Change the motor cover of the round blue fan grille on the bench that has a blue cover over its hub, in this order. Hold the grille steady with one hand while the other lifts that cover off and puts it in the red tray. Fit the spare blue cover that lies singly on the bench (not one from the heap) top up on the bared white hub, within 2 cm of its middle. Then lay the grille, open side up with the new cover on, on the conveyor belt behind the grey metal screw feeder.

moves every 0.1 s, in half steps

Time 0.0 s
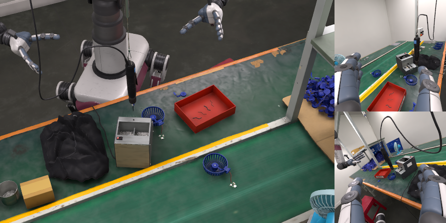C547 R384816617590507458458536417126t500425645i523574647m500574647r477574647e308745679 L530803634463507407411526538126t500576645i523426647m500426647r477426647e547724662

hold
Ri500503499r500503499
Ri500511495r500511495
Ri500517491r500517491 L500500500
Ri500521487r500521487
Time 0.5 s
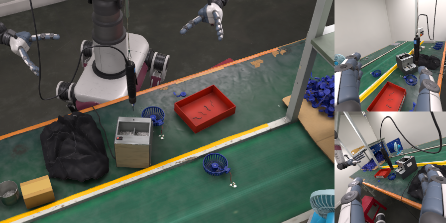C547 R384816617590507458458536417126t500425645i523586641m500574647r477586641e308745679 L530803634463507407411526538126t500576645i523426647m500426647r477426647e547724662

Ri500516489r500516489
Ri500511492r500511492
Ri500507495r500507495
hold
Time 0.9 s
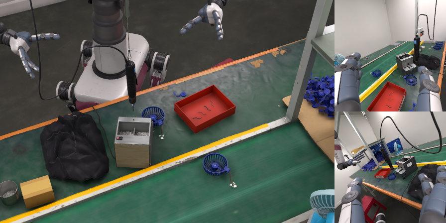C547 R384816617590507458458536417126t500424645i523601630m500574647r477601630e308745679 L530803634463507407411526538126t500576645i523426647m500426647r477426647e547724662

Rt500501500i500502498m500499500r500502498 Lt500499500i500501500m500501500r500501500
R504504501t500509500m500495500 L496510495503498500500t500491500i500509500m500509500r500509500
R510510503499500502500t500510500 L490526487509498502500t500488500i500512500m500512500r500512500
R521518506496500505500t500504500m500496500 L482548477515496504500t500495501i500501500m500501500r500501500
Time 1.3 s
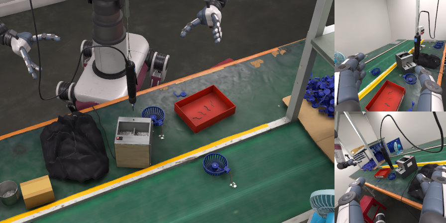C547 R385817618590507458458535416119t500433645i523598633m500569647r477598633e308746678 L528807632464510407411524538113t500567645i523436647m500436647r477436647e547724661

R528524509495500506500t500502499m500496499 L475568466520494503500t500487503i500505502m500505502r500505502
R534532511494500508500t500502500m500496500 L470580463523492502500t500499500i500503500m500503500r500503500
R542538514493498510500t500502501m500495502 L467584460528492503500i500503499m500503499r500503499
R548542516492498511500t500513502i500502498m500480503r500502498 L467586460530490503500t500501498i500501499m500501499r500501499
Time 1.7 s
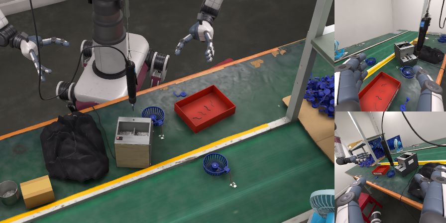C547 R392823620590510458457529415114t500434645i523598633m500565647r477598633e309750675 L523822625468523408408516536108t500563647i523438647m500438647r477438647e550732659

R551544516492500511500t500502501i500504496m500494501r500504496 L466584462530488503500t500495500i500501500m500501500r500501500e517538500
R551546516493500512500t500509502i500502498m500485501r500502498 L465584464530488503500t500482502i500509502m500509502r500509502
R551546516493498512500t500495498i500504497m500510497r500504497e521534476 L462582464532486504500t500498500i500502500m500502500r500502500
R551546516492498511500e525534474 L458582463535484504500t500491500i500506500m500506500r500506500
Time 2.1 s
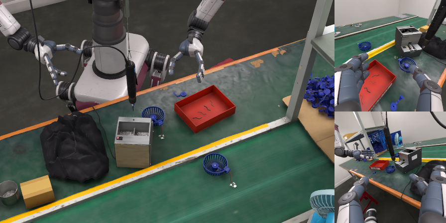C547 R404834623589516458455519413100t500438647i523597634m500555648r477597634e313758670 L514843615477545414404505528096t500555647i523442648m500442648r477442648e555741659

R551546516492498511500 L455578464538482503500t500509498i500496499m500496499r500496499
R551546516492498511500i500504496r500504496 L454566468539480502500i500496499m500496499r500496499
R550546517492498511500i500504497r500504497 L453552472539478502500e480524460
R550546517492498511500i500504496r500504496 L452538477538478503500e456504439
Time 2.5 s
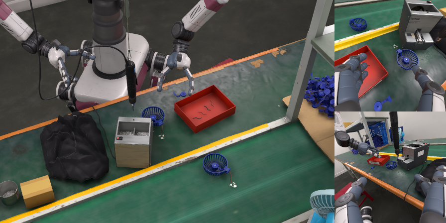C547 R415844627588521458455509411111t500435645i523601631m500563646r477601631e318767665 L504857609488567426401497513106t500562646i523439647m500439647r477439647e555751655

R549546514493498512500i500503497m500501500r500503497 L451524478536476502500
R551544516493498512500 L450510483536476499500
R551546516492498511500 L451500488536474499500
R549544514492498511500 L450490493534474498500
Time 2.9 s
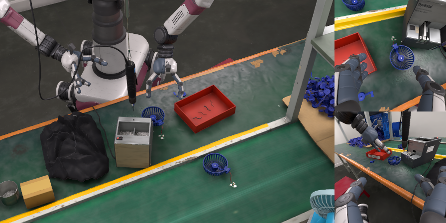C547 R427855630587526458456500410112t500434645i523603629m500564646r477603629e326776661 L494859606500584445400496494107t500563645i523439647m500439647r477439647e538744640

R548542516493498512500 L452484494532474497500
R542540514494498511500 L459494492525478496500
R536534512494498508500 L466514485517486498500
R530526510495498506500 L477530480508492499500
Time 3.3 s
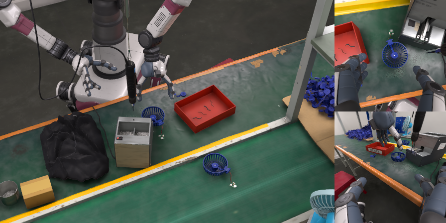C547 R435862633586530458458493409112t500434645i523603629m500564646r477603629e335783657 L485860604508591460402500480107t500563645i523439647m500439647r477439647e519736631

R522518507496500505500 L484538478
R512510504 L491530486
R504504501
L500502500
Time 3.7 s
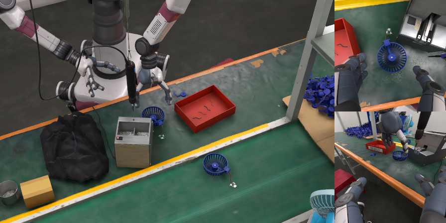C547 R438865634585530457458491410112t500434645i523603629m500564646r477603629e338785656 L484865601509591460402500479107t500563645i523439647m500439647r477439647e514741627

hold
hold
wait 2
L500514490
L497528480
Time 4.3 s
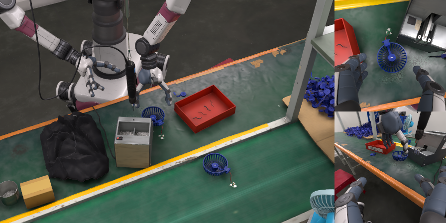C547 R438864634585530457458491410112t500434645i523603629m500564646r477603629e338785656 L484866601509591460402500479107t500563645i523439647m500439647r477439647e514742627

L498538476
L500540477
L502536481
L501530486
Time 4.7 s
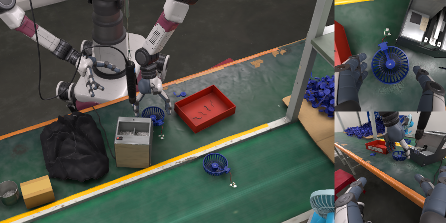C547 R438864634585530457458491410112t500434645i523603629m500564646r477603629e338785656 L483874596509591460402500479107t500563645i523439647m500439647r477439647e511749624

L502518491
hold
hold
hold
L500502500t500491500i500508500m500508500r500508500
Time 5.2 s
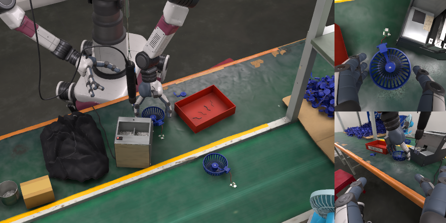C547 R438864634585530457458491410112t500434645i523603629m500564646r477603629e338785656 L484876595509591460402500479107t500563645i523439647m500439647r477439647e511751623

L500504500t500488500i500512500m500512500r500512500
Lt500489500i500512500m500512500r500512500
Lt500493500i500511500m500511500r500511500
Lt500498500i500505500m500501500r500505500
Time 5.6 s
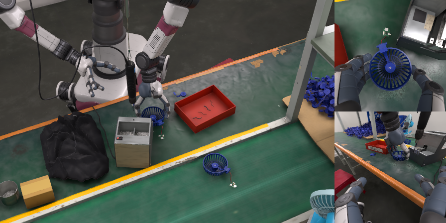C547 R437864634585530457458491410112t500434645i523603629m500564646r477603629e338785656 L484877595509591460402500480086t500553645i523452647m500450647r477452647e511751623

Lt500506500i500500499r500500499
Lt500501500i500501500m500502500r500499500
Lt500496500i500503500m500505500r500502500
Lt500488500i500509500m500510500r500508500
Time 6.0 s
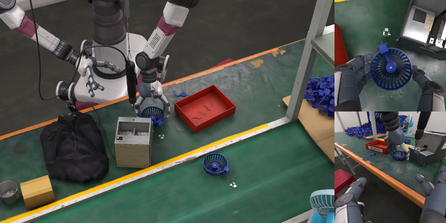C547 R437864634585530457458491410112t500434645i523603629m500564646r477603629e338785656 L484877595509591460402500479087t500555645i523453646m500451647r477453646e511751623

Lr500508500
Lt500489500i500508500m500510500r500507500
L500498500t500489500
L499488502r500505500
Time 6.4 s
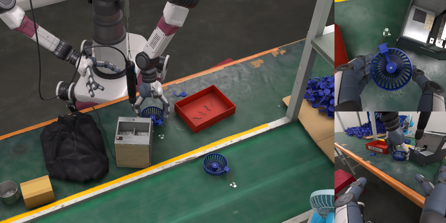C547 R438864634585530457458491410112t500434645i523603629m500564646r477603629e338785656 L484877595509591460402500479084t500554645i523455646m500452647r477457647e511751623

L498474506
L496466515
L497464520
L499476514
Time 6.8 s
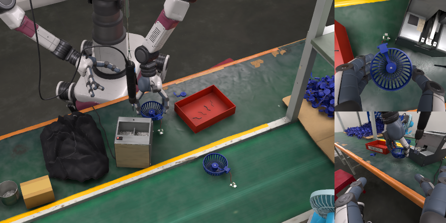C547 R438864634585530457458491410112t500434645i523603629m500564646r477603629e338785656 L483870598509591460402500480084t500554645i523456646m500452647r477457647e512745625

L501492506502500501500
L500500500
hold
L499500502
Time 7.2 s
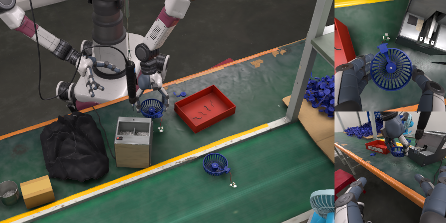C547 R438865634585530457458491410112t500434645i523603629m500564646r477603629e338785656 L483869598508591460402500480084t500554645i523456646m500452647r477457647e513744626

L494498511500506500500
L489496522500512500500
L482494537500518500500
L477494550500522500500
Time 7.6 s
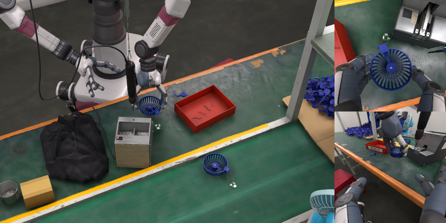C547 R438864634585530457458491410112t500434645i523603629m500564646r477603629e338785656 L481869601506591460401500486084t500554645i523456646m500452647r477457647e514744626

L474492561500528500500
L472494564500530500500
L477510550500524500500
L484528535500516500500
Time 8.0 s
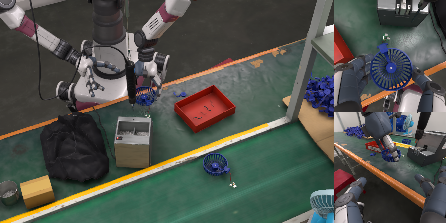C547 R437864634585530457458491410112t500434645i523603629m500564646r477603629e338785656 L475868615497591459400500507084t500554645i523456646m500452647r477457647e514746626

L492536517500508500500
L498536506
L500530500
L500522500
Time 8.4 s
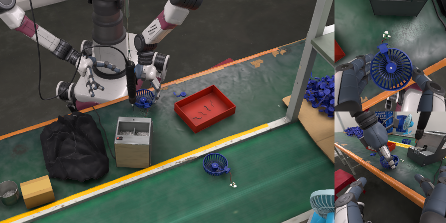C547 R438864634585530457458491410112t500434645i523603629m500564646r477603629e338785656 L474875617496591459401500511084t500554645i523456646m500452647r477457647e513754623

L500512500
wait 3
Lt500489501i500505500r500504500
Lt500494502i500497501m500504501r500498500
Lt500501503i500479501m500492502r500474500
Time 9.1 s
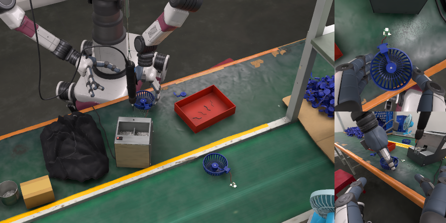C547 R437864634585530457458491410112t500434645i523603629m500564646r477603629e338785656 L474877617496591459401500511085t500554645i523455647m500452647r477457647e513755623

Lt500515502i500460494m500485502r500455492
Lt500520499i500451484m500477499r500450484
Lt500518498i500470488m500482498r500469486
Lt500509498i500484490m500489498r500484490
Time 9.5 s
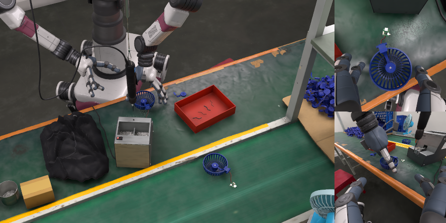C547 R438864634585530457458491410112t500434645i523603629m500564646r477603629e338785656 L474877617496591459401500511123t500570646i523407637m500430648r477406636e513755623

Lt500505499i500490492
Lt500503499r500496497
L500498500t500497499m500504500r500496497
L500486500t500489500m500512500
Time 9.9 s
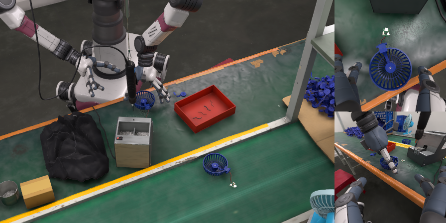C547 R437864634585530457458491410112t500434645i523603629m500564646r477603629e338785656 L474877617496591459401500511126t500574645i523398630m500427647r477400631e513755623

R503502500 L500472500t500489500m500512500
R518506493 L500464500t500490499m500511499r500499499
R534510485 L500466500502496501500t500492499m500511499
R548516479500500503500 L498476499503488502500t500494500m500511500
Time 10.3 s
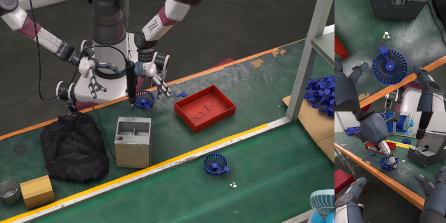C547 R441866632585530458458491410112t500434645i523603629m500564646r477603629e341786656 L474870617496591460400500510100t500561645i523398629m500443646r477398629e514749625

R556520472 L498484499504480501500t500494500m500513500
R562522471 L497490500506474499500t500493500m500513500
R560524473500500500500 L497492500506472499500t500492500m500512500
R558528473 L499492502506474499500t500491499m500512500
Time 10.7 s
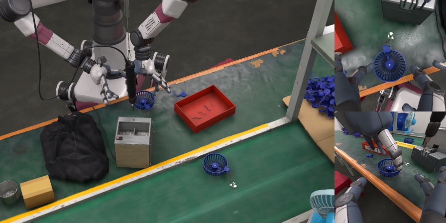C547 R454870626585531458459491409112t500434645i523603629m500564646r477603629e353791654 L474868617503593463400499492079t500554645i523398629m500458646r477398629e512746625

R556530475 L500492500504476501500t500491499m500512500
R548528479 L500494500504480501500t500491500m500512500
R538522483 L500496500504486501500t500491500m500512500
R520512490 L497498500502492501500t500490500m500506500
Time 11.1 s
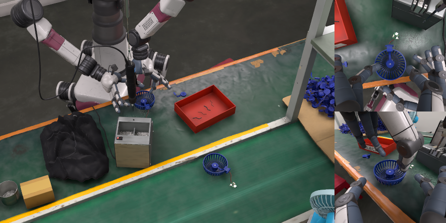C547 R464876621585531458459491409112t500434645i523603629m500564646r477603629e363798654 L474866618507594467403499477055t500545645i523398629m500472647r477398629e511744625

Lt500489500m500505500
Lt500488500m500504500
Lt500488500m500503500
Lt500488500
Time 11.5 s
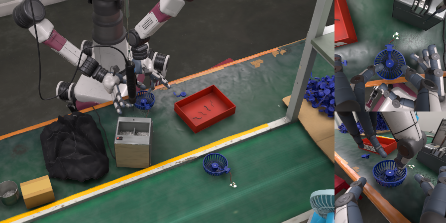C547 R465877621585531458458491410112t500434645i523603629m500564646r477603629e364798655 L474866618507594467403499476038t500533645i523398629m500477646r477398629e511745625

Lt500498499i500500501m500505499r500501501
L500502500501500498500t500498500m500501500r500499500
L497504498504500498500t500498500m500501500e511512498
L494508495510500497500t500494499i500502502m500506498r500502502e532530504
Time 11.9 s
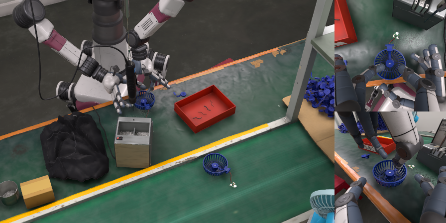C547 R465877621585531458458491410112t500434645i523603629m500564646r477603629e364798655 L473867618508594468403500476030t500528645i523398630m500480646r477397629e511745625

L495512494517498498500t500496500i500499499m500498500r500501501e551544508
L496512495523498500500t500497499i500499499m500503499r500501501e564556515
L500510497526498502500t500499500i500498498m500496501r500499499e567556520
L504504498529498504500m500497501e568552526
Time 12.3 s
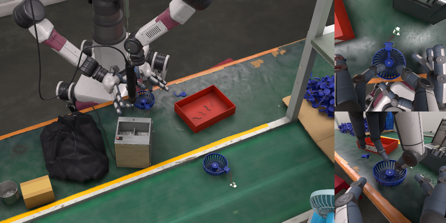C547 R465877621585531458458491410112t500434645i523603629m500564646r477603629e364798655 L473869617510598481403505475025t500524644i523399631m500481645r477398630e524756627

L508498499528500509500t500500501e558546529
L508496499523500510500i500497497e550534527
L506496499514500508500
Le516510509
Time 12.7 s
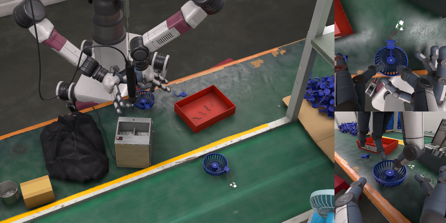C547 R465877621585531458458491410112t500434645i523603629m500564646r477603629e364798655 L474868617504600500403504475028t500524645i523399631m500478646r477397629e534763633

hold
L500500500
hold
Rt500502500m500497500
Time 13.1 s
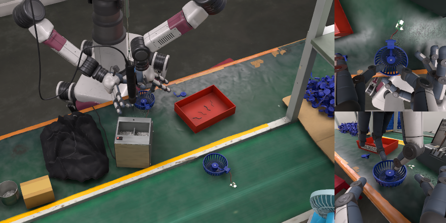C547 R465877621585531458458491410112t500434645i523603629m500564646r477603629e364798655 L474868617503600500403503475028t500524645i523399631m500478646r477397629e535764633

R508502496t500506500m500494500
R519504492
R523502490m500494500
R523502490m500494500
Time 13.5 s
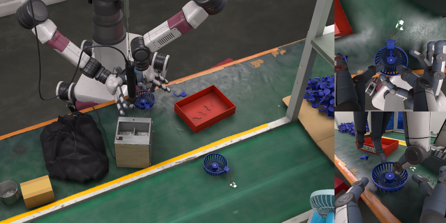C547 R469877619585531458458491410100t500440645i523603629m500557646r477603629e367799655 L474868617503600500403503475028t500524645i523399631m500478646r477397629e535764633

R515502494t500502500m500494500
R507500498t500503500m500494500
R501500498t500503500m500494500
Rt500504500m500494500
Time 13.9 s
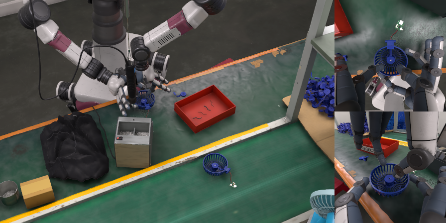C547 R470877618585531458458491410090t500442645i523603629m500550646r477603629e369800655 L474868617503600500403503475028t500524645i523399631m500478646r477397629e535764633

Rt500504500m500494500
Rt500504500m500494500
Rt500502500m500499500
Rt500505500i500499501m500491500r500499501
Rt500512501i500495505m500481499r500495505
Rt500518500i500494505m500472496r500494505
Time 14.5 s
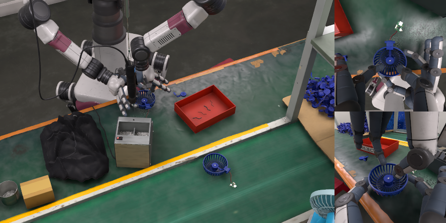C547 R470877618585531458458491410084t500445645i523602629m500546646r477602629e369800655 L474868617503600500403503475028t500524645i523399631m500478646r477397629e535764633

Ri500494505r500494505
Rt500521499i500494505m500472495r500494505
Ri500494505m500472496r500494505
Ri500493505r500493505
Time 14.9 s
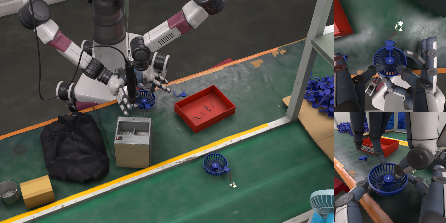C547 R470877618585531458458491410081t500446645i523595636m500545646r477595636e369800655 L474868617503600500403503475028t500524645i523399631m500478646r477397629e535764633

hold
L502510501
Ri500496502r500496502 L505524504
L504530505
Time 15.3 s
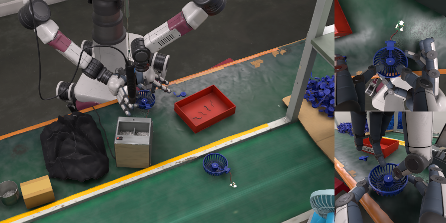C547 R470877618585531458458491410081t500446645i523588640m500545646r477588640e369800655 L475871617503600500403503475028t500524645i523399631m500478646r477397629e534765633

Ri500495503r500495503 L502530504
Ri500495503r500495503 L502528501
L502528501
L500518500
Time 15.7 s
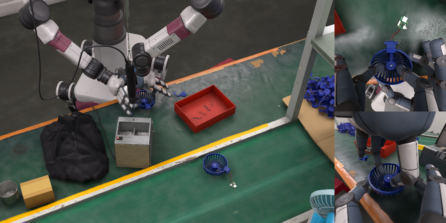C547 R470877618585531458458491410081t500446645i523583643m500545646r477583643e369800655 L475877618503600500403503475027t500524645i523399631m500479646r477397629e532768632

hold
L502504501
Lm500497501
Lm500496501
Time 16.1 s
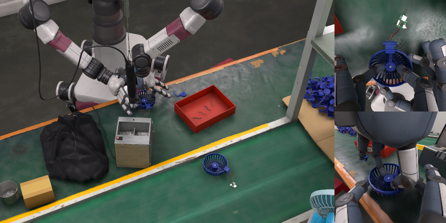C547 R470877618585531458458491410081t500446645i523582644m500545646r477582644e369800655 L475878618503600500403503475025t500524645i523399631m500481646r477397629e532768631

Lt500498500i500498498m500497501
Lt500495500m500498501
L502504501t500495500
L502506501t500495500
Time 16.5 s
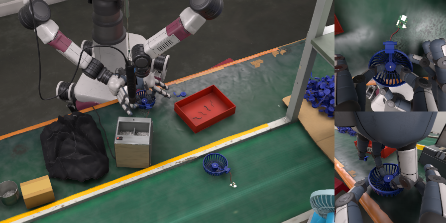C547 R470877618585531458458491410081t500446645i523582644m500545646r477582644e369800655 L475878618503600500403503475023t500521645i523400631m500481646r477397629e532768631

L502506501t500495498i500498498m500508497r500501501
L503506500t500488495i500501501m500520492r500506505
Lt500481491i500504503m500530485
L502500501t500480491i500506505r500506505
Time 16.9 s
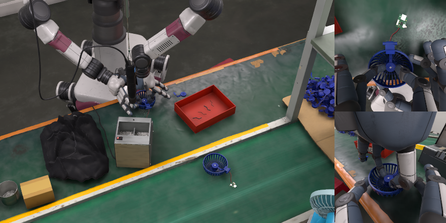C547 R470877618585531458458491410081t500446645i523582644m500545646r477582644e369800655 L475878618503600500403503475018t500519645i523401633m500483645r477400631e532769631

L502494501t500480491i500507505m500528486r500506505
L503488500t500481492i500507505m500527488r500506505
L501482498t500486494i500506504m500519492r500507505
L501472498t500484493i500506504m500522490r500506504
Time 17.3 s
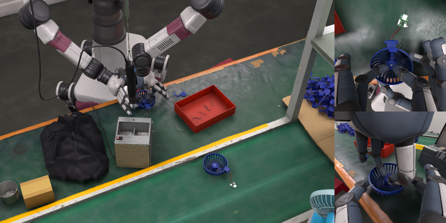C547 R470877618585531457458491410081t500447645i523582644m500545647r477582644e369800655 L475876618503600500403503475007t500514643i523410639m500489644r477408638e533767632

L498468499t500489495
L498474499t500488495r500503502
Lm500518490r500503502
L500498500t500486494m500519490
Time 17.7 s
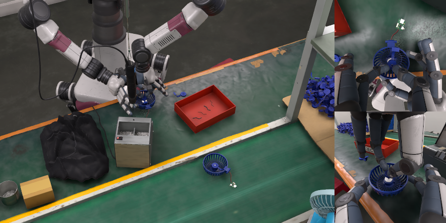C547 R470877618585531458458491410081t500447645i523582644m500545647r477582644e369800655 L475871618503600500403503475006t500514643i523414642m500491644r477412641e534765633

Lm500520489
Lt500485493m500521489
L500488500
L503470500
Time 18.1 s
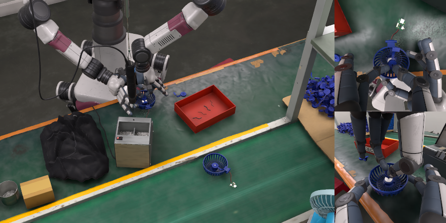C547 R470877618585531458458491410081t500447645i523582644m500545647r477582644e369800655 L475870618503600500403503475005t500514643i523414642m500491643r477414642e534764633

L518462496501502498500
L542466491e543486532
L566478485501502498500e552496544
L584492481501504498500e557500550
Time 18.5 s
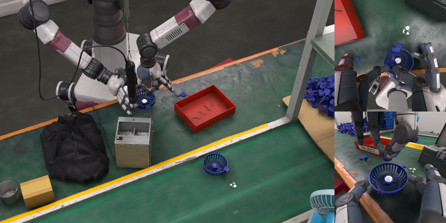C547 R470877618585531458458491410081t500447645i523582644m500545647r477582644e369800655 L481864617504600501403504476005t500514643i523414642m500491643r477414642e543761639

R502500501 L594500478502504497500e553506552
L594502478502504497500
L595500476501504496500
L594502481
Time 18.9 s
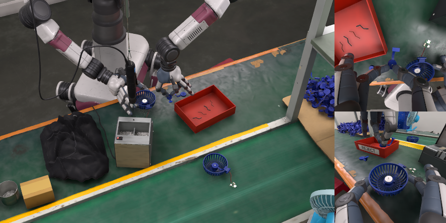C547 R470877619585531458458491410081t500447645i523582644m500545647r477582644e370800656 L503863611506600502402506480005t500514643i523414642m500491643r477414642e553763651

L594500478500502497500
L594502478501504496500
L579508482
L557520488500502497500
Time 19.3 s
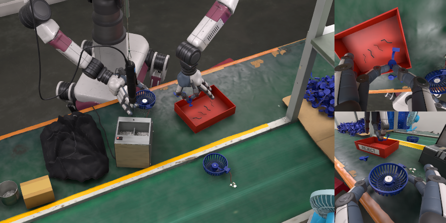C547 R470877619585531458458491410081t500447645i523582644m500545647r477582644e370800656 L523864607508600502402508482005t500514643i523414642m500491643r477414642e559764659

L535538494
L515550496
L504550498
L501544498
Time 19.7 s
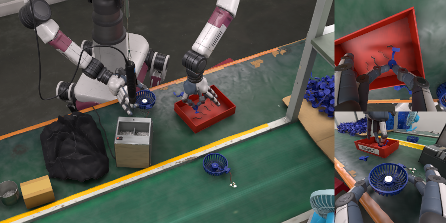C547 R470877619585531458458491410081t500447645i523582644m500545647r477582644e370800656 L527874606508600502402509482005t500514643i523414642m500491643r477414642e557766656

L500534500
L499524502500500500500
L499514502
L500506500
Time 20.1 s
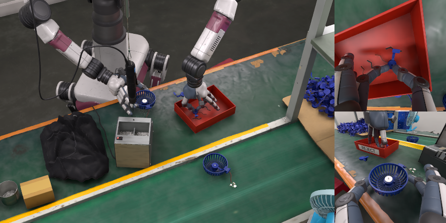C547 R470877619585531458458491410081t500447645i523582644m500545647r477582644e370800656 L527879606508600502402509482005t500513643i523414642m500491644r477414642e555767653

hold
hold
Lt500487494m500520489
Lt500494497i500495496m500511494r500495496
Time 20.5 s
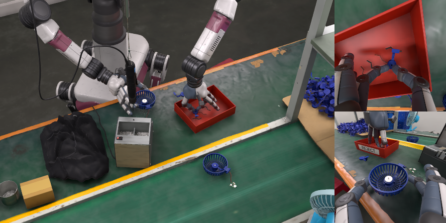C547 R470877619585531458458491410081t500447645i523582644m500545647r477582644e370800656 L527879606508600502402508482005t500513643i523414642m500490644r477414642e555767653

Lt500505501i500488491m500495500r500488491
Lt500512502m500487502r500488491
Lt500513503i500488490m500485503r500488490
Lt500514503i500492494r500492494
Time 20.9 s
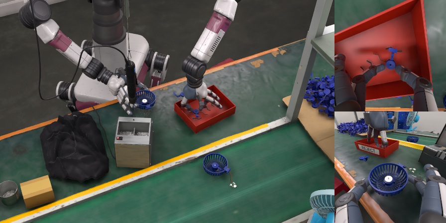C547 R470877619585531458458491410081t500447645i523582644m500545647r477582644e370800656 L528879606508600502402509482025t500521644i523401632m500479646r477401632e555767653

Lm500495501
Lt500508502m500499500
L500496500
L500480500t500506502
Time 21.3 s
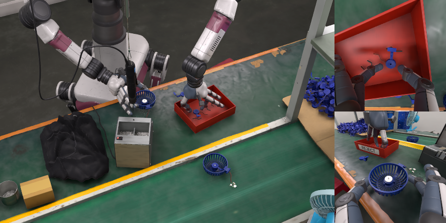C547 R470877618585531458458491410081t500447645i523582644m500545647r477582644e370800656 L528878606508600502402509482034t500527645i523397629m500476646r477397629e555767653

L498460499
L498442499t500498500
L499438502500498500500t500496499
L498446506499490502500
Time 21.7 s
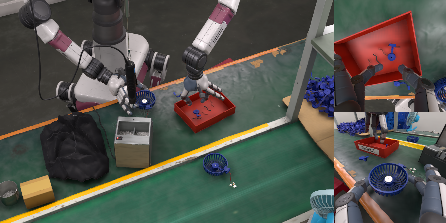C547 R470877618585531458458491410081t500447645i523582644m500545647r477582644e370800656 L527866606508600502402508481033t500527645i523397629m500476646r477397629e559765659

L495462514500480503500
L492480521499468504500
L487494528499458504500
L484498531499452504500
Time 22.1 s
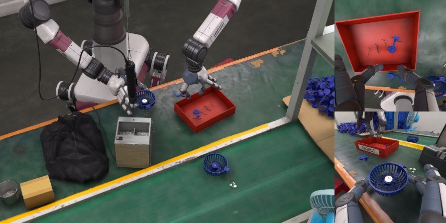C547 R470877619585531458458491410081t500447645i523582644m500545647r477582644e370800656 L525862611505600502410505456032t500526645i523397629m500476646r477397629e563765665

L485500534499450504500
L486502535499450502500
L486502532500450500500
L484502531500450500500
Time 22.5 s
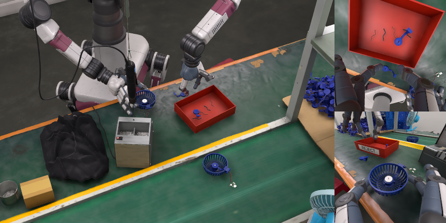C547 R470877619585531458458491410081t500447645i523582644m500545647r477582644e370800656 L522863618502600503433504426032t500526645i523397629m500476646r477397629e565767670

L485502534500450500500
L485502534501452498500
L486502532503452500500
L486502532502450501500
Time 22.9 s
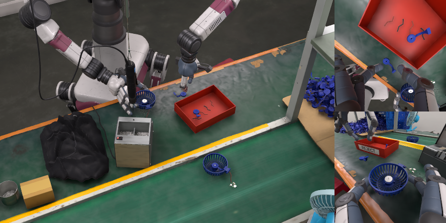C547 R470877618585531458458491410081t500447645i523582644m500545647r477582644e370800656 L519863625501600504464504407032t500526645i523397629m500476646r477397629e567769674

L486504532500452500500
L486510529500456500500
L489518522500466500500
L495530514500482500500
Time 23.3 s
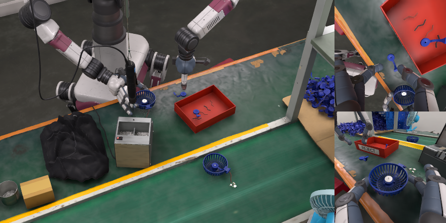C547 R470877618585531458458491410081t500447645i523582644m500545647r477582644e370800656 L516866631500600504492504400032t500525645i523397629m500476646r477397629e567770676

L499534504500494500500
L500520500
L500506500
hold
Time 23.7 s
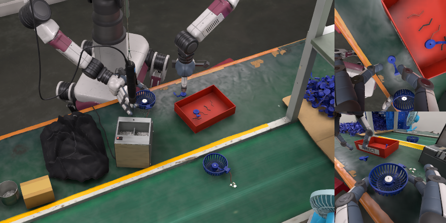C547 R470877619585531458458491410081t500447645i523582644m500545647r477582644e370800656 L516870631500600504493504400032t500525645i523397629m500476646r477397629e566770673

hold
hold
hold
hold
L498518499
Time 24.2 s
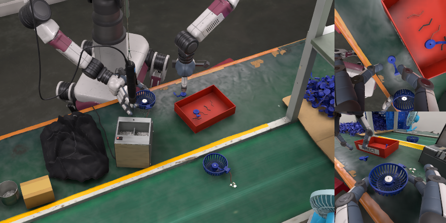C547 R470877619585531458458491410081t500447645i523582644m500545647r477582644e370800656 L516870631500600504493504400032t500525645i523397629m500476646r477397629e566770673

L497536498500498500500
L498542496
L498540499
L500532500
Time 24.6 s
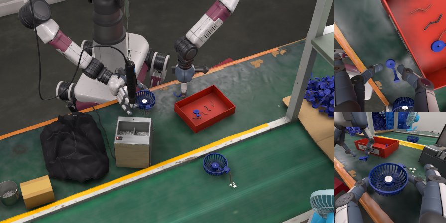C547 R470877619585531458458491410081t500447645i523582644m500545647r477582644e370800656 L515878630500600504494504400032t500525645i523397629m500476646r477397629e563768666

L500520500
L500510500
hold
hold
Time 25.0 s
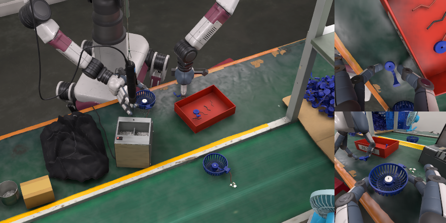C547 R470877619585531458458491410081t500447645i523582644m500545647r477582644e370800656 L515880630500600503494503400031t500524644i523397629m500476646r477397629e562768664

Lt500501501
L500504503t500497501m500504500
L499498504m500505500
L499494504t500496500
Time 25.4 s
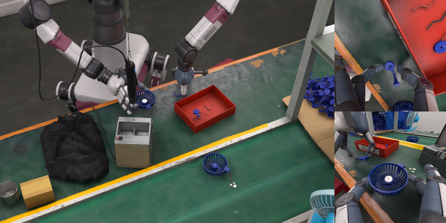C547 R470877619585531458458491410081t500447645i523582644m500545647r477582644e370800656 L515880630500600503494503400027t500523645i523397629m500479646r477397629e562768664

L499494502t500495500m500505500
Lt500495500m500505500
Lt500495500m500505500
Lt500495500m500505500
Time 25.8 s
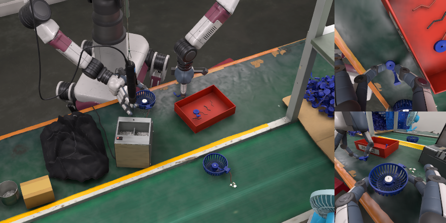C547 R470877618585531458458491410081t500447645i523582644m500545647r477582644e370800656 L515879631500600504494504400016t500518645i523397629m500484646r477397629e562768665

Lt500495500m500505500
Lt500497500m500502500
Lt500498499m500504498r500501501
Lt500496498i500504503m500508496r500504503
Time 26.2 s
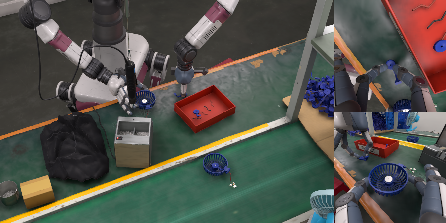C547 R470877619585531458458491410081t500447645i523582644m500545647r477582644e370800656 L515879631500600504494504400010t500515645i523397629m500487647r477397629e562768665

Li500507506r500507506
L500500500r500506505
L500494500i500506505r500506505
L500484500i500506505r500506505
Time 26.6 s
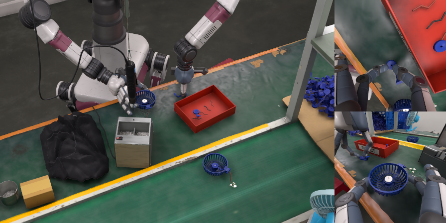C547 R470877619585531458458491410081t500447645i523582644m500545647r477582644e370800656 L515879631500600504494504400008t500514644i523403634m500489645r477404635e563768665

L500472500r500505504
L500464500
L500462500
L501464498i500502501
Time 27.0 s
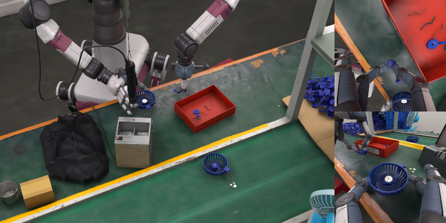C547 R470877619585531458458491410081t500447645i523582644m500545647r477582644e370800656 L515872631500600504494504400007t500514644i523408638m500489645r477409639e566769671

L500478500
Li500502501
Li500504502
Li500505503
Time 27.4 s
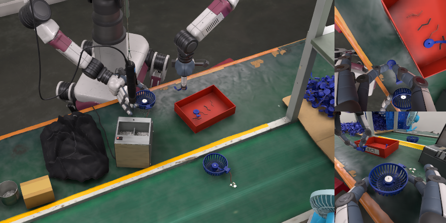C547 R470877619585531458458491410081t500447645i523582644m500545647r477582644e370800656 L515869631500600504494504400007t500514644i523411640m500489645r477410639e566769673

L500496500
L500478500i500504502
L497462498500502500500
L485458496500514500500
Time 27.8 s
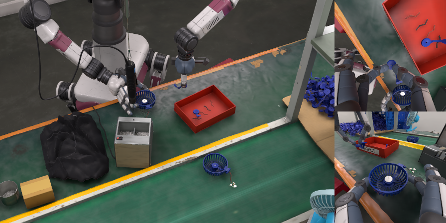C547 R470877619585531458458491410081t500447645i523582644m500545647r477582644e370800656 L515864630500600504493504400007t500514644i523417643m500489645r477410639e567770676

L472464491500528500500i500503501
L455478486500540500500
L448492483500548500500
L443500482500552500500e466474429
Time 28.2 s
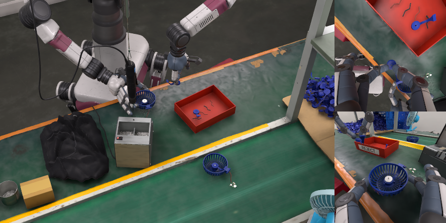C547 R470877619585531458458491410081t500447645i523582644m500545647r477582644e370800656 L508859628501600504471504404007t500514644i523420644m500489645r477410639e564766667

L442502484500552500500
L442500484500550503500
Rt500520500m500471494 L443498482500552503500
L443500482500552500500
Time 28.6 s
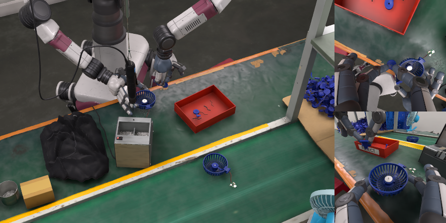C547 R470877619585531458458491410081t500447645i523582644m500545646r477582644e370800656 L494859624502600503433504426007t500514644i523420644m500489645r477410639e555761653

L443500482500552500500
L443500482499550502500
L445500484499550502500
L449504484499548502500
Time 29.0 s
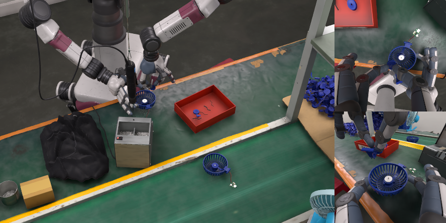C547 R470877619585531458458491410081t500446645i523582644m500545646r477582644e370800656 L484859621503600502412504452007t500514644i523420644m500489645r477410639e543758641

L454512485500540503500
L472532491499524504500
L490550497498510506500e488532489
L500550500
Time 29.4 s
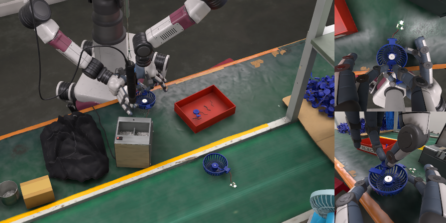C547 R470877619585531458458491410081t500446645i523582644m500545646r477582644e370800656 L475866618501600501403501476007t500514644i523420644m500489645r477410639e536760635

L502538501
L502522501499500502500
hold
hold
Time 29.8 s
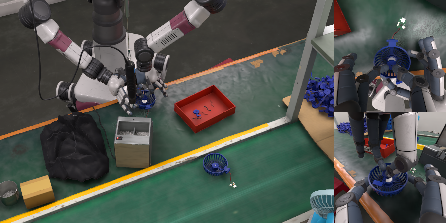C547 R470877618585531458458491410081t500446645i523582644m500545646r477582644e370800656 L476871618500600500403500476007t500514644i523420644m500489645r477410639e536763634

hold
hold
hold
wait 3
L498506499
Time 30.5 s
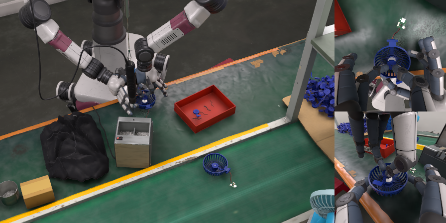C547 R470877619585531458458491410081t500446645i523582644m500545646r477582644e370800656 L476871619500600500403500476007t500514644i523420644m500489645r477410639e536763634

L500514497
L500516497
L500512497
L500506497
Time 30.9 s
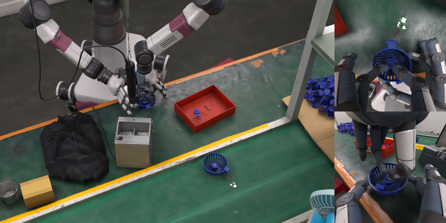C547 R470877619585531458458491410081t500446645i523582644m500545646r477582644e370800656 L476874618500600500403500476007t500514644i523420644m500489645r477410639e535765633

hold
hold
L500502500
hold
L502502501
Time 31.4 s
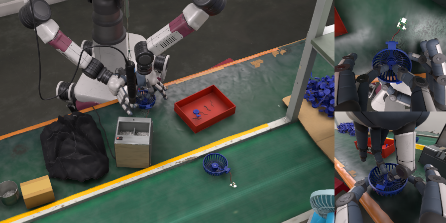C547 R470877619585531458458491410081t500446645i523582644m500545646r477582644e370800656 L476874618500600500403500476007t500514644i523420644m500489645r477410639e534765633

hold
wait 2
L498502499
hold
hold
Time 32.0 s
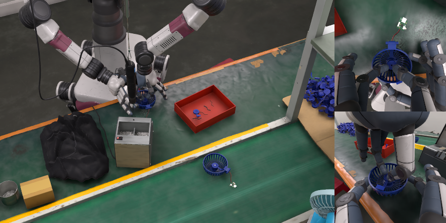C547 R470877619585531458458491410081t500446645i523582644m500545646r477582644e370800656 L476875618500600500403500476007t500514644i523420644m500489645r477410639e534765633

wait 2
L499504502
L499506502
L502508501
L502508501
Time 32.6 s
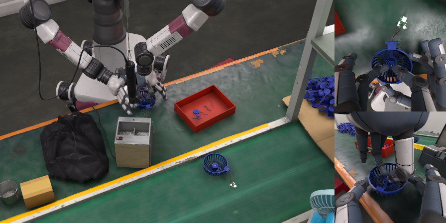C547 R470877619585531458458491410081t500446645i523582644m500545646r477582644e370800656 L475876618500600500403500476007t500514644i523420644m500489645r477410639e534766633

L500508500
L500510500
hold
hold
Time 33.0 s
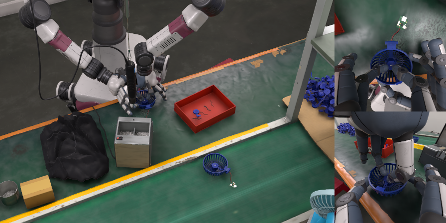C547 R470877619585531458458491410081t500446645i523582644m500545646r477582644e370800656 L475876618500600500403500476007t500513644i523420644m500488645r477410639e534766633

hold
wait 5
L503506500
L503504500t500500499i500496498m500504499r500498498
L503502500t500505500i500486492m500497500r500496497
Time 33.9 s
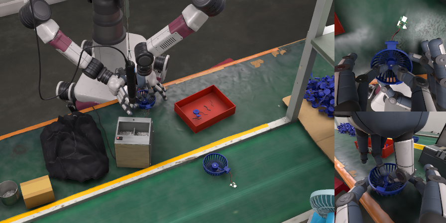C547 R470877619585531458458491410081t500446645i523582644m500545646r477582644e370800656 L475876618500600500403500476008t500514644i523419644m500488645r477410639e534766633

Lt500510501i500484490m500490501r500489491
L502500501t500511502i500487491m500489502r500488490
L500498500t500511502i500489492
L500488500t500508501m500495500r500494495
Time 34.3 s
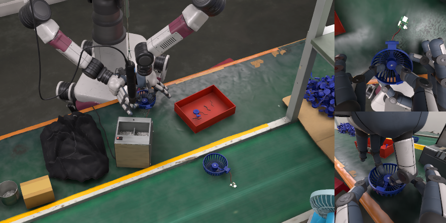C547 R470877619585531458458491410081t500446645i523582644m500545646r477582644e370800656 L476876618500600500403500476026t500523645i523402633m500480647r477404635e534766633

L500476500t500502500i500495496m500496500r500494495
L500468500m500498500r500494495
L500464500m500499500r500496496
L500466500m500501500r500498498
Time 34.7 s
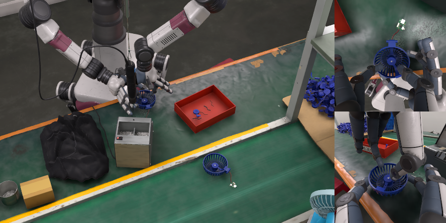C547 R470877618585531458458491410081t500446645i523582644m500545646r477582644e370800656 L476870618500600500403500476032t500526645i523398629m500476647r477399630e536762634

L500472500
L500484500r500499499
hold
hold
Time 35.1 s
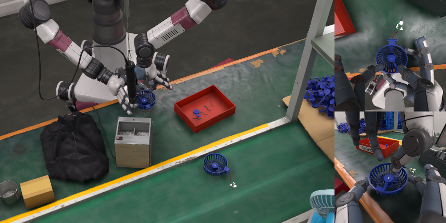C547 R470877618585531458458491410081t500446645i523582644m500545646r477582644e370800656 L476866618500600500403500476031t500525645i523398629m500477647r477398629e537760635

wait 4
Lt500502501i500501501m500497501r500501501
Lt500514504i500508506m500485503r500508506
Lt500529505i500518513m500467504r500518513
Lt500542501i500524515m500461501r500524515
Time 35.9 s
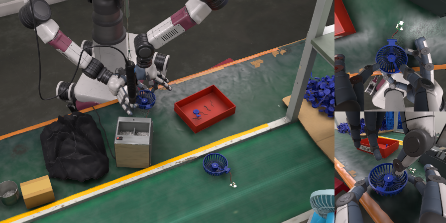C547 R470877619585531458458491410081t500446645i523582644m500545646r477582644e370800656 L476866618500600500403500476056t500536649i523405635m500463650r477405635e537760635

Lt500538497i500521512m500464497r500521512
Lt500527495i500513506r500513506
Lm500489497
Lt500508497
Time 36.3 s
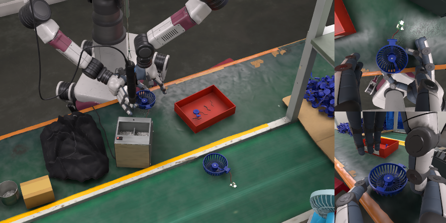C547 R470877618585531458458491410081t500446645i523582644m500545646r477582644e369800656 L476866618500600500403500476125t500571647i523425646m500428648r477426646e537760635

Lt500507497
Lt500507496
Rt500511500i500499500m500484498 Lt500497498i500508500m500507500r500508500
Rt500501500i500499500m500498500 Lt500492498i500512500m500511499r500512500
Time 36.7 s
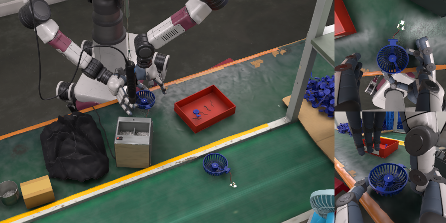C547 R470877618585531458458491410081t500446645i523583643m500545646r477582644e369800656 L476866618500600500403500476125t500571646i523428647m500428647r477428647e537760635

Rt500499500m500501500 Lt500492499i500511500m500510499
Rt500497500i500501500m500502500 Lt500498500i500499500m500498500r500499500
Rt500496501m500503500 Lt500502500i500501500m500501500r500501500
Rt500491501i500505497m500510500r500505497 Lt500499500r500502500
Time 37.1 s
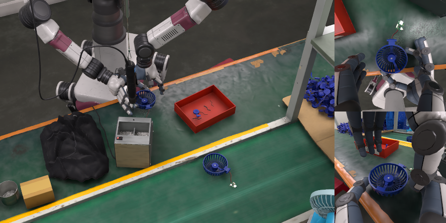C547 R470877619585531458458491410087t500443645i523583643m500548646r477582644e370800656 L476866618500600500403500476114t500566646i523435647m500434647r477435647e537760635

Rt500490500i500511493m500514500r500511493
Rt500494499i500515490m500511500r500515490 Lm500499500r500501500
Rt500499499i500512491r500514490 Lt500494500i500503500m500501500r500502500
Rt500502499i500509493r500510492 Lt500499500i500500499m500500499r500500499
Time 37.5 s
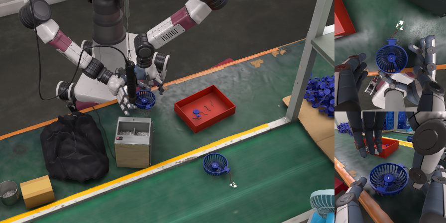C547 R470877619585531458458491410108t500435645i523595636m500560646r477593637e370800656 L476866618500600500403500476109t500564645i523438647m500437647r477438647e537760635

R492498504t500502500r500506495 Lt500497500i500502500m500503500r500502500
R477494510r500504497 Lt500502500i500499500m500500499r500499500
R460488517i500503497 Lt500502499m500499500
R448480523i500502498r500501499 Lm500499500
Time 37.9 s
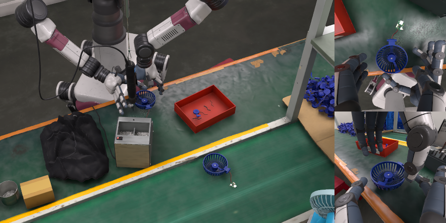C547 R466876621585531458458491410107t500437645i523601631m500561646r477603629e365797655 L476866618500600500403500476106t500562645i523439647m500439646r477439647e537760635

R440470527i500502498 L499500502498498499500
R428458533i500503497r500501499 L499500504492498497500
R420448537 L497502508486496495500
R416444539r500503497 L494502511479494494500
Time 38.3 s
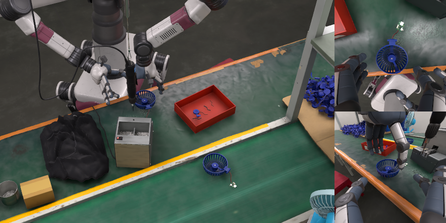C547 R450867628585532457458491410107t500437645i523600631m500561646r477601631e351788654 L475866619502600495403501474108t500563645i523439647m500438646r477438647e537760635

R416446539i500504497 L493504512473492492500
R417448538 L492504514470490490500
R428452533i500502498 L492504514470490490500
R445464526 L492504514472490491500
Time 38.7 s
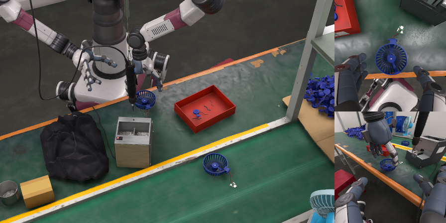C547 R433856635585532457458491410107t500437645i523603629m500561646r477601631e335775657 L474867621510596475405501467108t500563645i523439647m500438646r477438647e532763632

R465478516e460480517 L494504511476492492500
R484490508 L497504508480494493500
L496502505488496496500
L498500503494498498500
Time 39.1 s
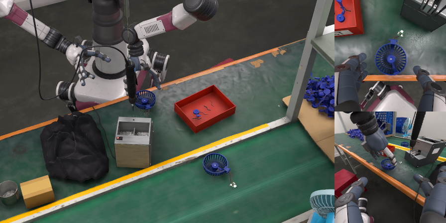C547 R428853638585531458458491410107t500437645i523603629m500561646r477601631e330773659 L473867623515591462407500463108t500563645i523439647m500438646r477438647e526768628

hold
hold
hold
R500506500e508498493 Le510508503
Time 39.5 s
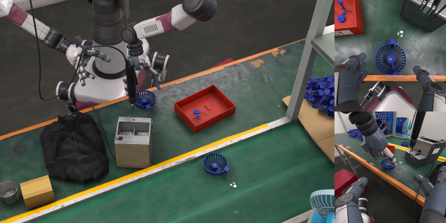C547 R428853638585531458458491410107t500437645i523603629m500561646r477601631e330773659 L473867623516591461407500463108t500563645i523439647m500438646r477438647e526768628

R500516500e516504485 L500498500e513510502
R500526500e519512482 Le513512500
R500532500503500500500e514520481 Le511514498
R500532500e512526481 Le512516497
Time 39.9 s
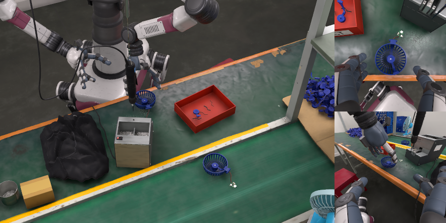C547 R428858638585531458458492409107t500437645i523603629m500561646r477601631e333775656 L473867623516591461407500463108t500563645i523439647m500438646r477438647e528771628

R500530500500500500500e510524480 L501500498e511516496
R501522498e510518483 L501502498e508514496
R500512497e511508486 L500502500500500500500e505510496
R500504500499500502500e510498493
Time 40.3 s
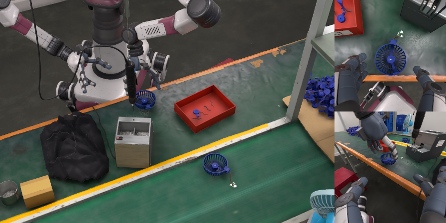C547 R428863638585531458458492409107t500437645i523603629m500561646r477601631e335779652 L473867623516591461407500463108t500563645i523439647m500438646r477438647e530774627

R500500500e505496496
Re503498500
hold
hold
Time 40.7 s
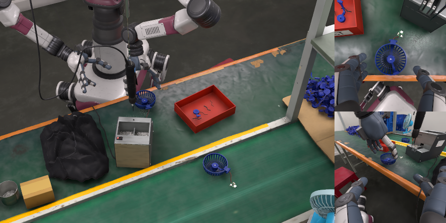C547 R428863638585532458458491409107t500437645i523603629m500561646r477601631e336778652 L473867623516591461407500463108t500563645i523439647m500438646r477438647e530774627

L502512494
L504524488
L505532484
L505534484
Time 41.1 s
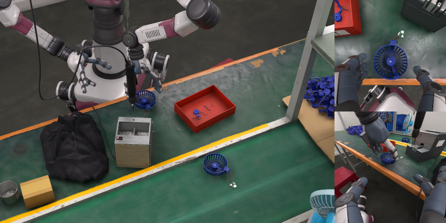C547 R428863638585532458458491409107t500437645i523603629m500561646r477601631e336779652 L474871621516591461407500463108t500563645i523439647m500438646r477438647e529776627

L505530484
L507526488
L503516492
hold
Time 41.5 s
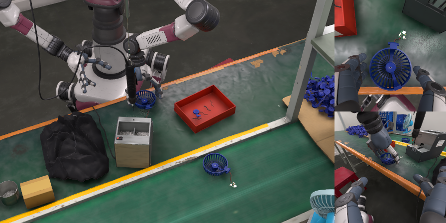C547 R428863638585532458458491409107t500437645i523603629m500561646r477601631e336779652 L475877618516591461407500463108t500563645i523439647m500438646r477438647e529778627

L499500502
hold
hold
hold
L500502500t500490500i500508500m500509500r500508500
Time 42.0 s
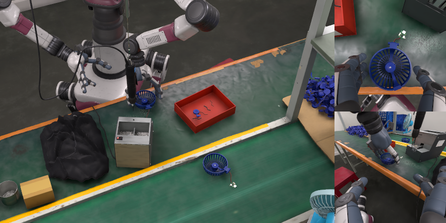C547 R428863638585532458458491409107t500437645i523603629m500561646r477601631e336779652 L475877618516591461407500463107t500563645i523439647m500438646r477439647e529778627

L500504500t500487500i500512500m500512500r500512500
Li500512500m500512500r500512500
Lt500493500i500511500m500511500r500511500
Lt500496500i500505500m500505500r500505500
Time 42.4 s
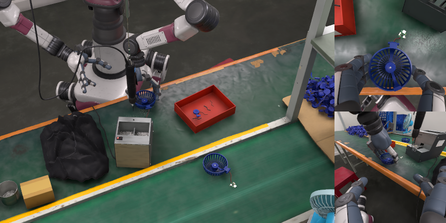C547 R428863638585532458458491409107t500437645i523603629m500561646r477601631e336779652 L475877618516591461407500463085t500553645i523452647m500450646r477451647e529779626

Lt500508500i500504500m500499500r500505500
Lt500502501i500501500m500502500r500501500
Lt500496501i500502500m500504500r500502500
Lt500487500i500508500m500510500r500507500
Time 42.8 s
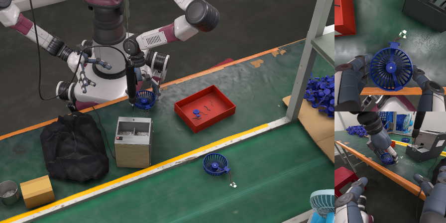C547 R428863638585532458458491409107t500437645i523603629m500561646r477601631e336779652 L475877618516591461407500463086t500555645i523454647m500451646r477455647e529779626

hold
Lt500489500i500509500m500511500r500506500
L500498500
L500488503t500489500
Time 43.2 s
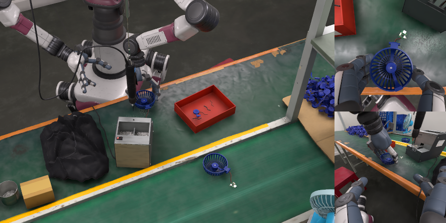C547 R428863638585532458458491409107t500437645i523603629m500561646r477601631e336779652 L475877618516591461407500463084t500554645i523456647m500453647r477458647e529778626

L498474506
L495464514
L491464518
L495478514
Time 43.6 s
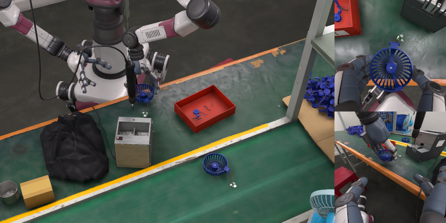C547 R428863638585532458458491409107t500437645i523603629m500561646r477601631e336779652 L473870621516591461407500463084t500554645i523456647m500453647r477458647e530775627

L499492504
hold
L500500500
L500496500
L498480499
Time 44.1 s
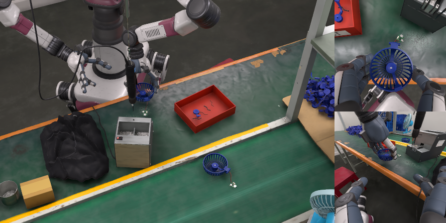C547 R428863638585532458458491409107t500437645i523603629m500561646r477601631e336779652 L473869621516591461407500463084t500554645i523456647m500453647r477458647e530774627

L502460497
L514440488
L530436477e558464543
L556454459500498500500e579480564
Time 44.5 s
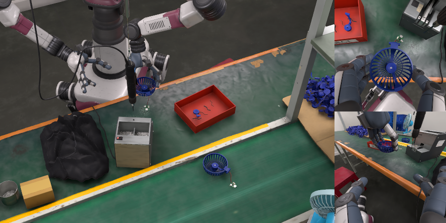C547 R428863638585532458458491409107t500437645i523603629m500561646r477601631e336779652 L476858619515591461407500463084t500554645i523456647m500453647r477458647e537768632

L580480443500496500500
L595494434500494500500
L599498432498494499500
L602500431498494499500
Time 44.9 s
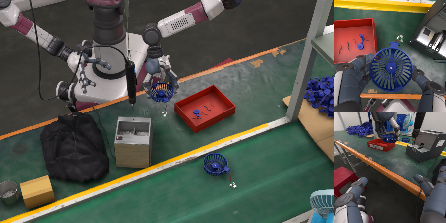C547 R428863638585532458458491409107t500437645i523603629m500561646r477601631e336779652 L495855605517591462409500459084t500554645i523456647m500453647r477458647e554769650

L602500431
L602500431500496500500
L600500430498494499500
L600500430498494499500
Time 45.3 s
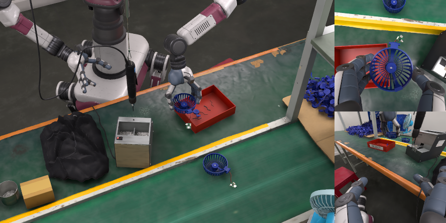C547 R428863638585532458458491409107t500437645i523603629m500561646r477601631e336779652 L517856590518591463410499456084t500554645i523456647m500453647r477458647e562773662

L602500431498496499500
L602500431498496499500
L600498430500494497500
L600498430
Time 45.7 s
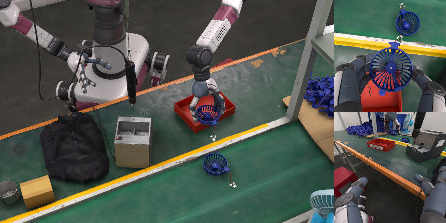C547 R428863638585532458458491409107t500437645i523603629m500561646r477601631e336779652 L539856576519591463412500453084t500554645i523456647m500453647r477458647e562773663

L600500430498496499500
L600500430498494499500e478492463
L599498432
L597500430498496499500
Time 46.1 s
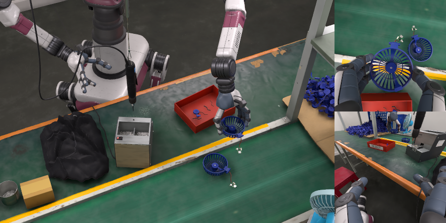C547 R428863638585532458458491410107t500437645i523603629m500561646r477601631e336779652 L561856561520591464413500450084t500554645i523456647m500453647r477458647e558771655

L594504431498494499500
L580522440
L559546454
L530570473
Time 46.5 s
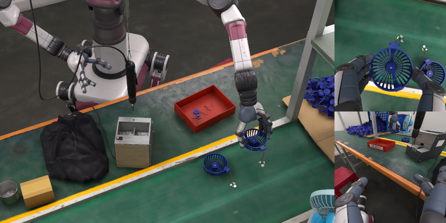C547 R428863638585532458458491410107t500437645i523603629m500561646r477601631e336779652 L578858550521591464415499448084t500554645i523456647m500453647r477458647e547777641

L508582489
L498570496
L496550499500498500500
L496536499500498500500
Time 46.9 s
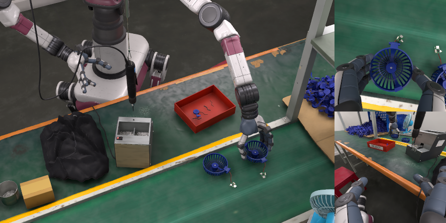C547 R428863638585532458458491409107t500437645i523603629m500561646r477601631e336779652 L580874547522591464415499447084t500554645i523456647m500453647r477458647e540789636

L497526500
L497514500
hold
hold
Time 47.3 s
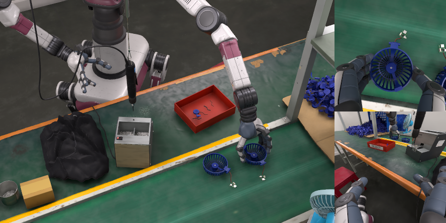C547 R428863638585532458458491409107t500437645i523603629m500561646r477601631e336779652 L580877548522591464415500447084t500554645i523456647m500453646r477458647e539791635

L500504500
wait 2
Lt500491501i500505500m500507500r500503500
Lt500497500i500502500m500502500r500501500
L500504500t500501500i500499500m500499500r500499500
Lt500502500i500498500m500498500r500498500
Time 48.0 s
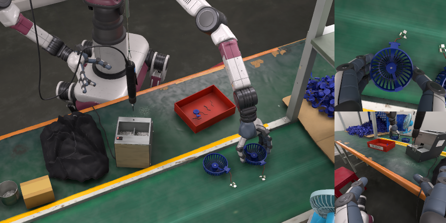C547 R428863638585532458458491409107t500437645i523603629m500561646r477601631e336779652 L580877547522591464415500447086t500555644i523455647m500452646r477458647e538792635

Lt500503500i500496500m500497500r500496500
Lt500504500i500495500m500496500r500494500
Lt500510500i500486500m500489500r500480500
Lt500508500r500477499
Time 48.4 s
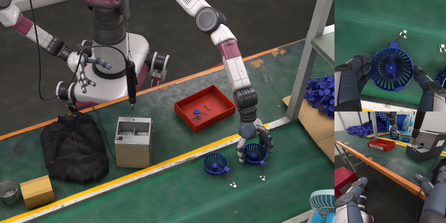C547 R428863638585532458458491409107t500437645i523603629m500561646r477601631e336779652 L580877547522591464415500447100t500562645i523445647m500444647r477448647e538792635

Lt500503500r500477498
Lr500485497
hold
Lr500504501
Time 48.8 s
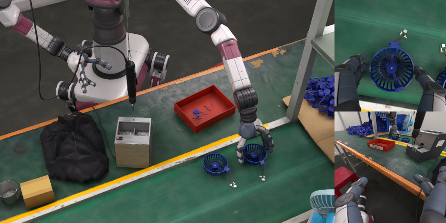C547 R428863638585532458458491409107t500437645i523603629m500561646r477601631e336779652 L580878548522591464415500447104t500562645i523440647m500440647r477430645e538792635

Lr500509502
hold
Lr500505501
Lr500504500
Lr500504500
hold
L500498500r500502501
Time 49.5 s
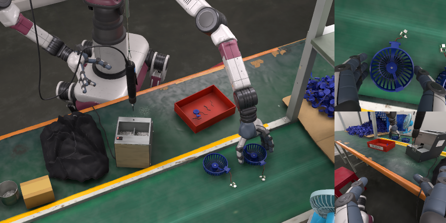C547 R428863638585532458458491409107t500437645i523603629m500561646r477601631e336779652 L580878548522591464415500447105t500563645i523440647m500440647r477440646e538792635

L496486505r500502501
L494470511r500500501
L490456517r500499500
L486450522
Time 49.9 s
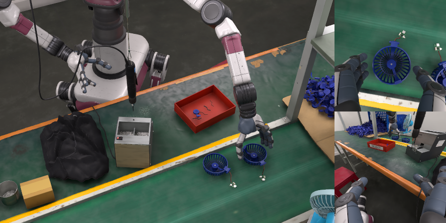C547 R428863638585532458458491409107t500437645i523603629m500561646r477601631e336779652 L579872549522591464415500447105t500563645i523440647m500440647r477440647e544784638

L479446524
L475442526
L468436529
L464432531
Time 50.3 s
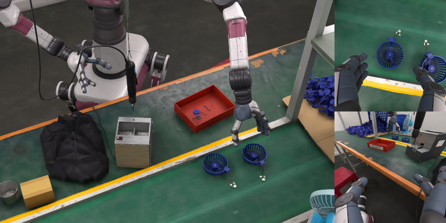C547 R428863638585532458458491409107t500437645i523603629m500561646r477601631e336779652 L575861554522591464415500447105t500563645i523440647m500440646r477440647e553773648

L463432532
L467438530
L472450524
L481466516
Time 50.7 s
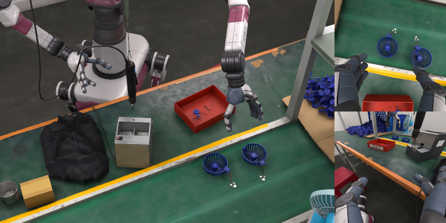C547 R428863638585532458458491409107t500437645i523603629m500561646r477601631e336779652 L566846561522591464415500447105t500563645i523440647m500440646r477440647e560770658

L490482507
hold
L500500500
hold
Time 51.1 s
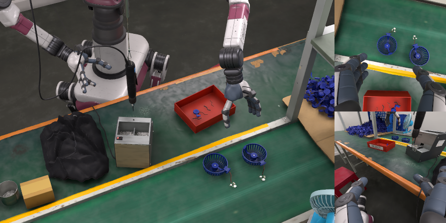C547 R428863638585532458458491409107t500437645i523603629m500561646r477601631e336779652 L565844562522591464415500447105t500563645i523440647m500440646r477440647e561770660

hold
hold
hold
hold
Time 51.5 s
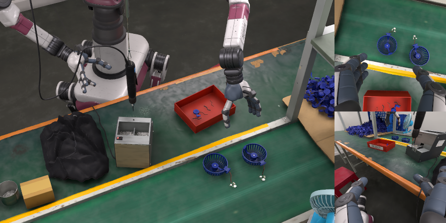C547 R428863638585532458458491409107t500437645i523603629m500561646r477601631e336779652 L565844562522591464415500447105t500563645i523440647m500440646r477440647e561770660

hold
hold
hold
hold
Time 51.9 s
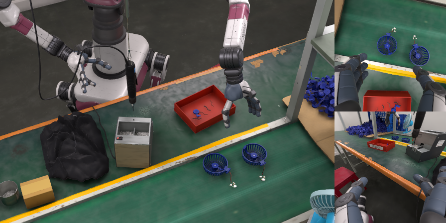C547 R428863638585532458458491409107t500437645i523603629m500561646r477601631e336779652 L565844562522591464415500447105t500563645i523440647m500440646r477440647e560770660

done
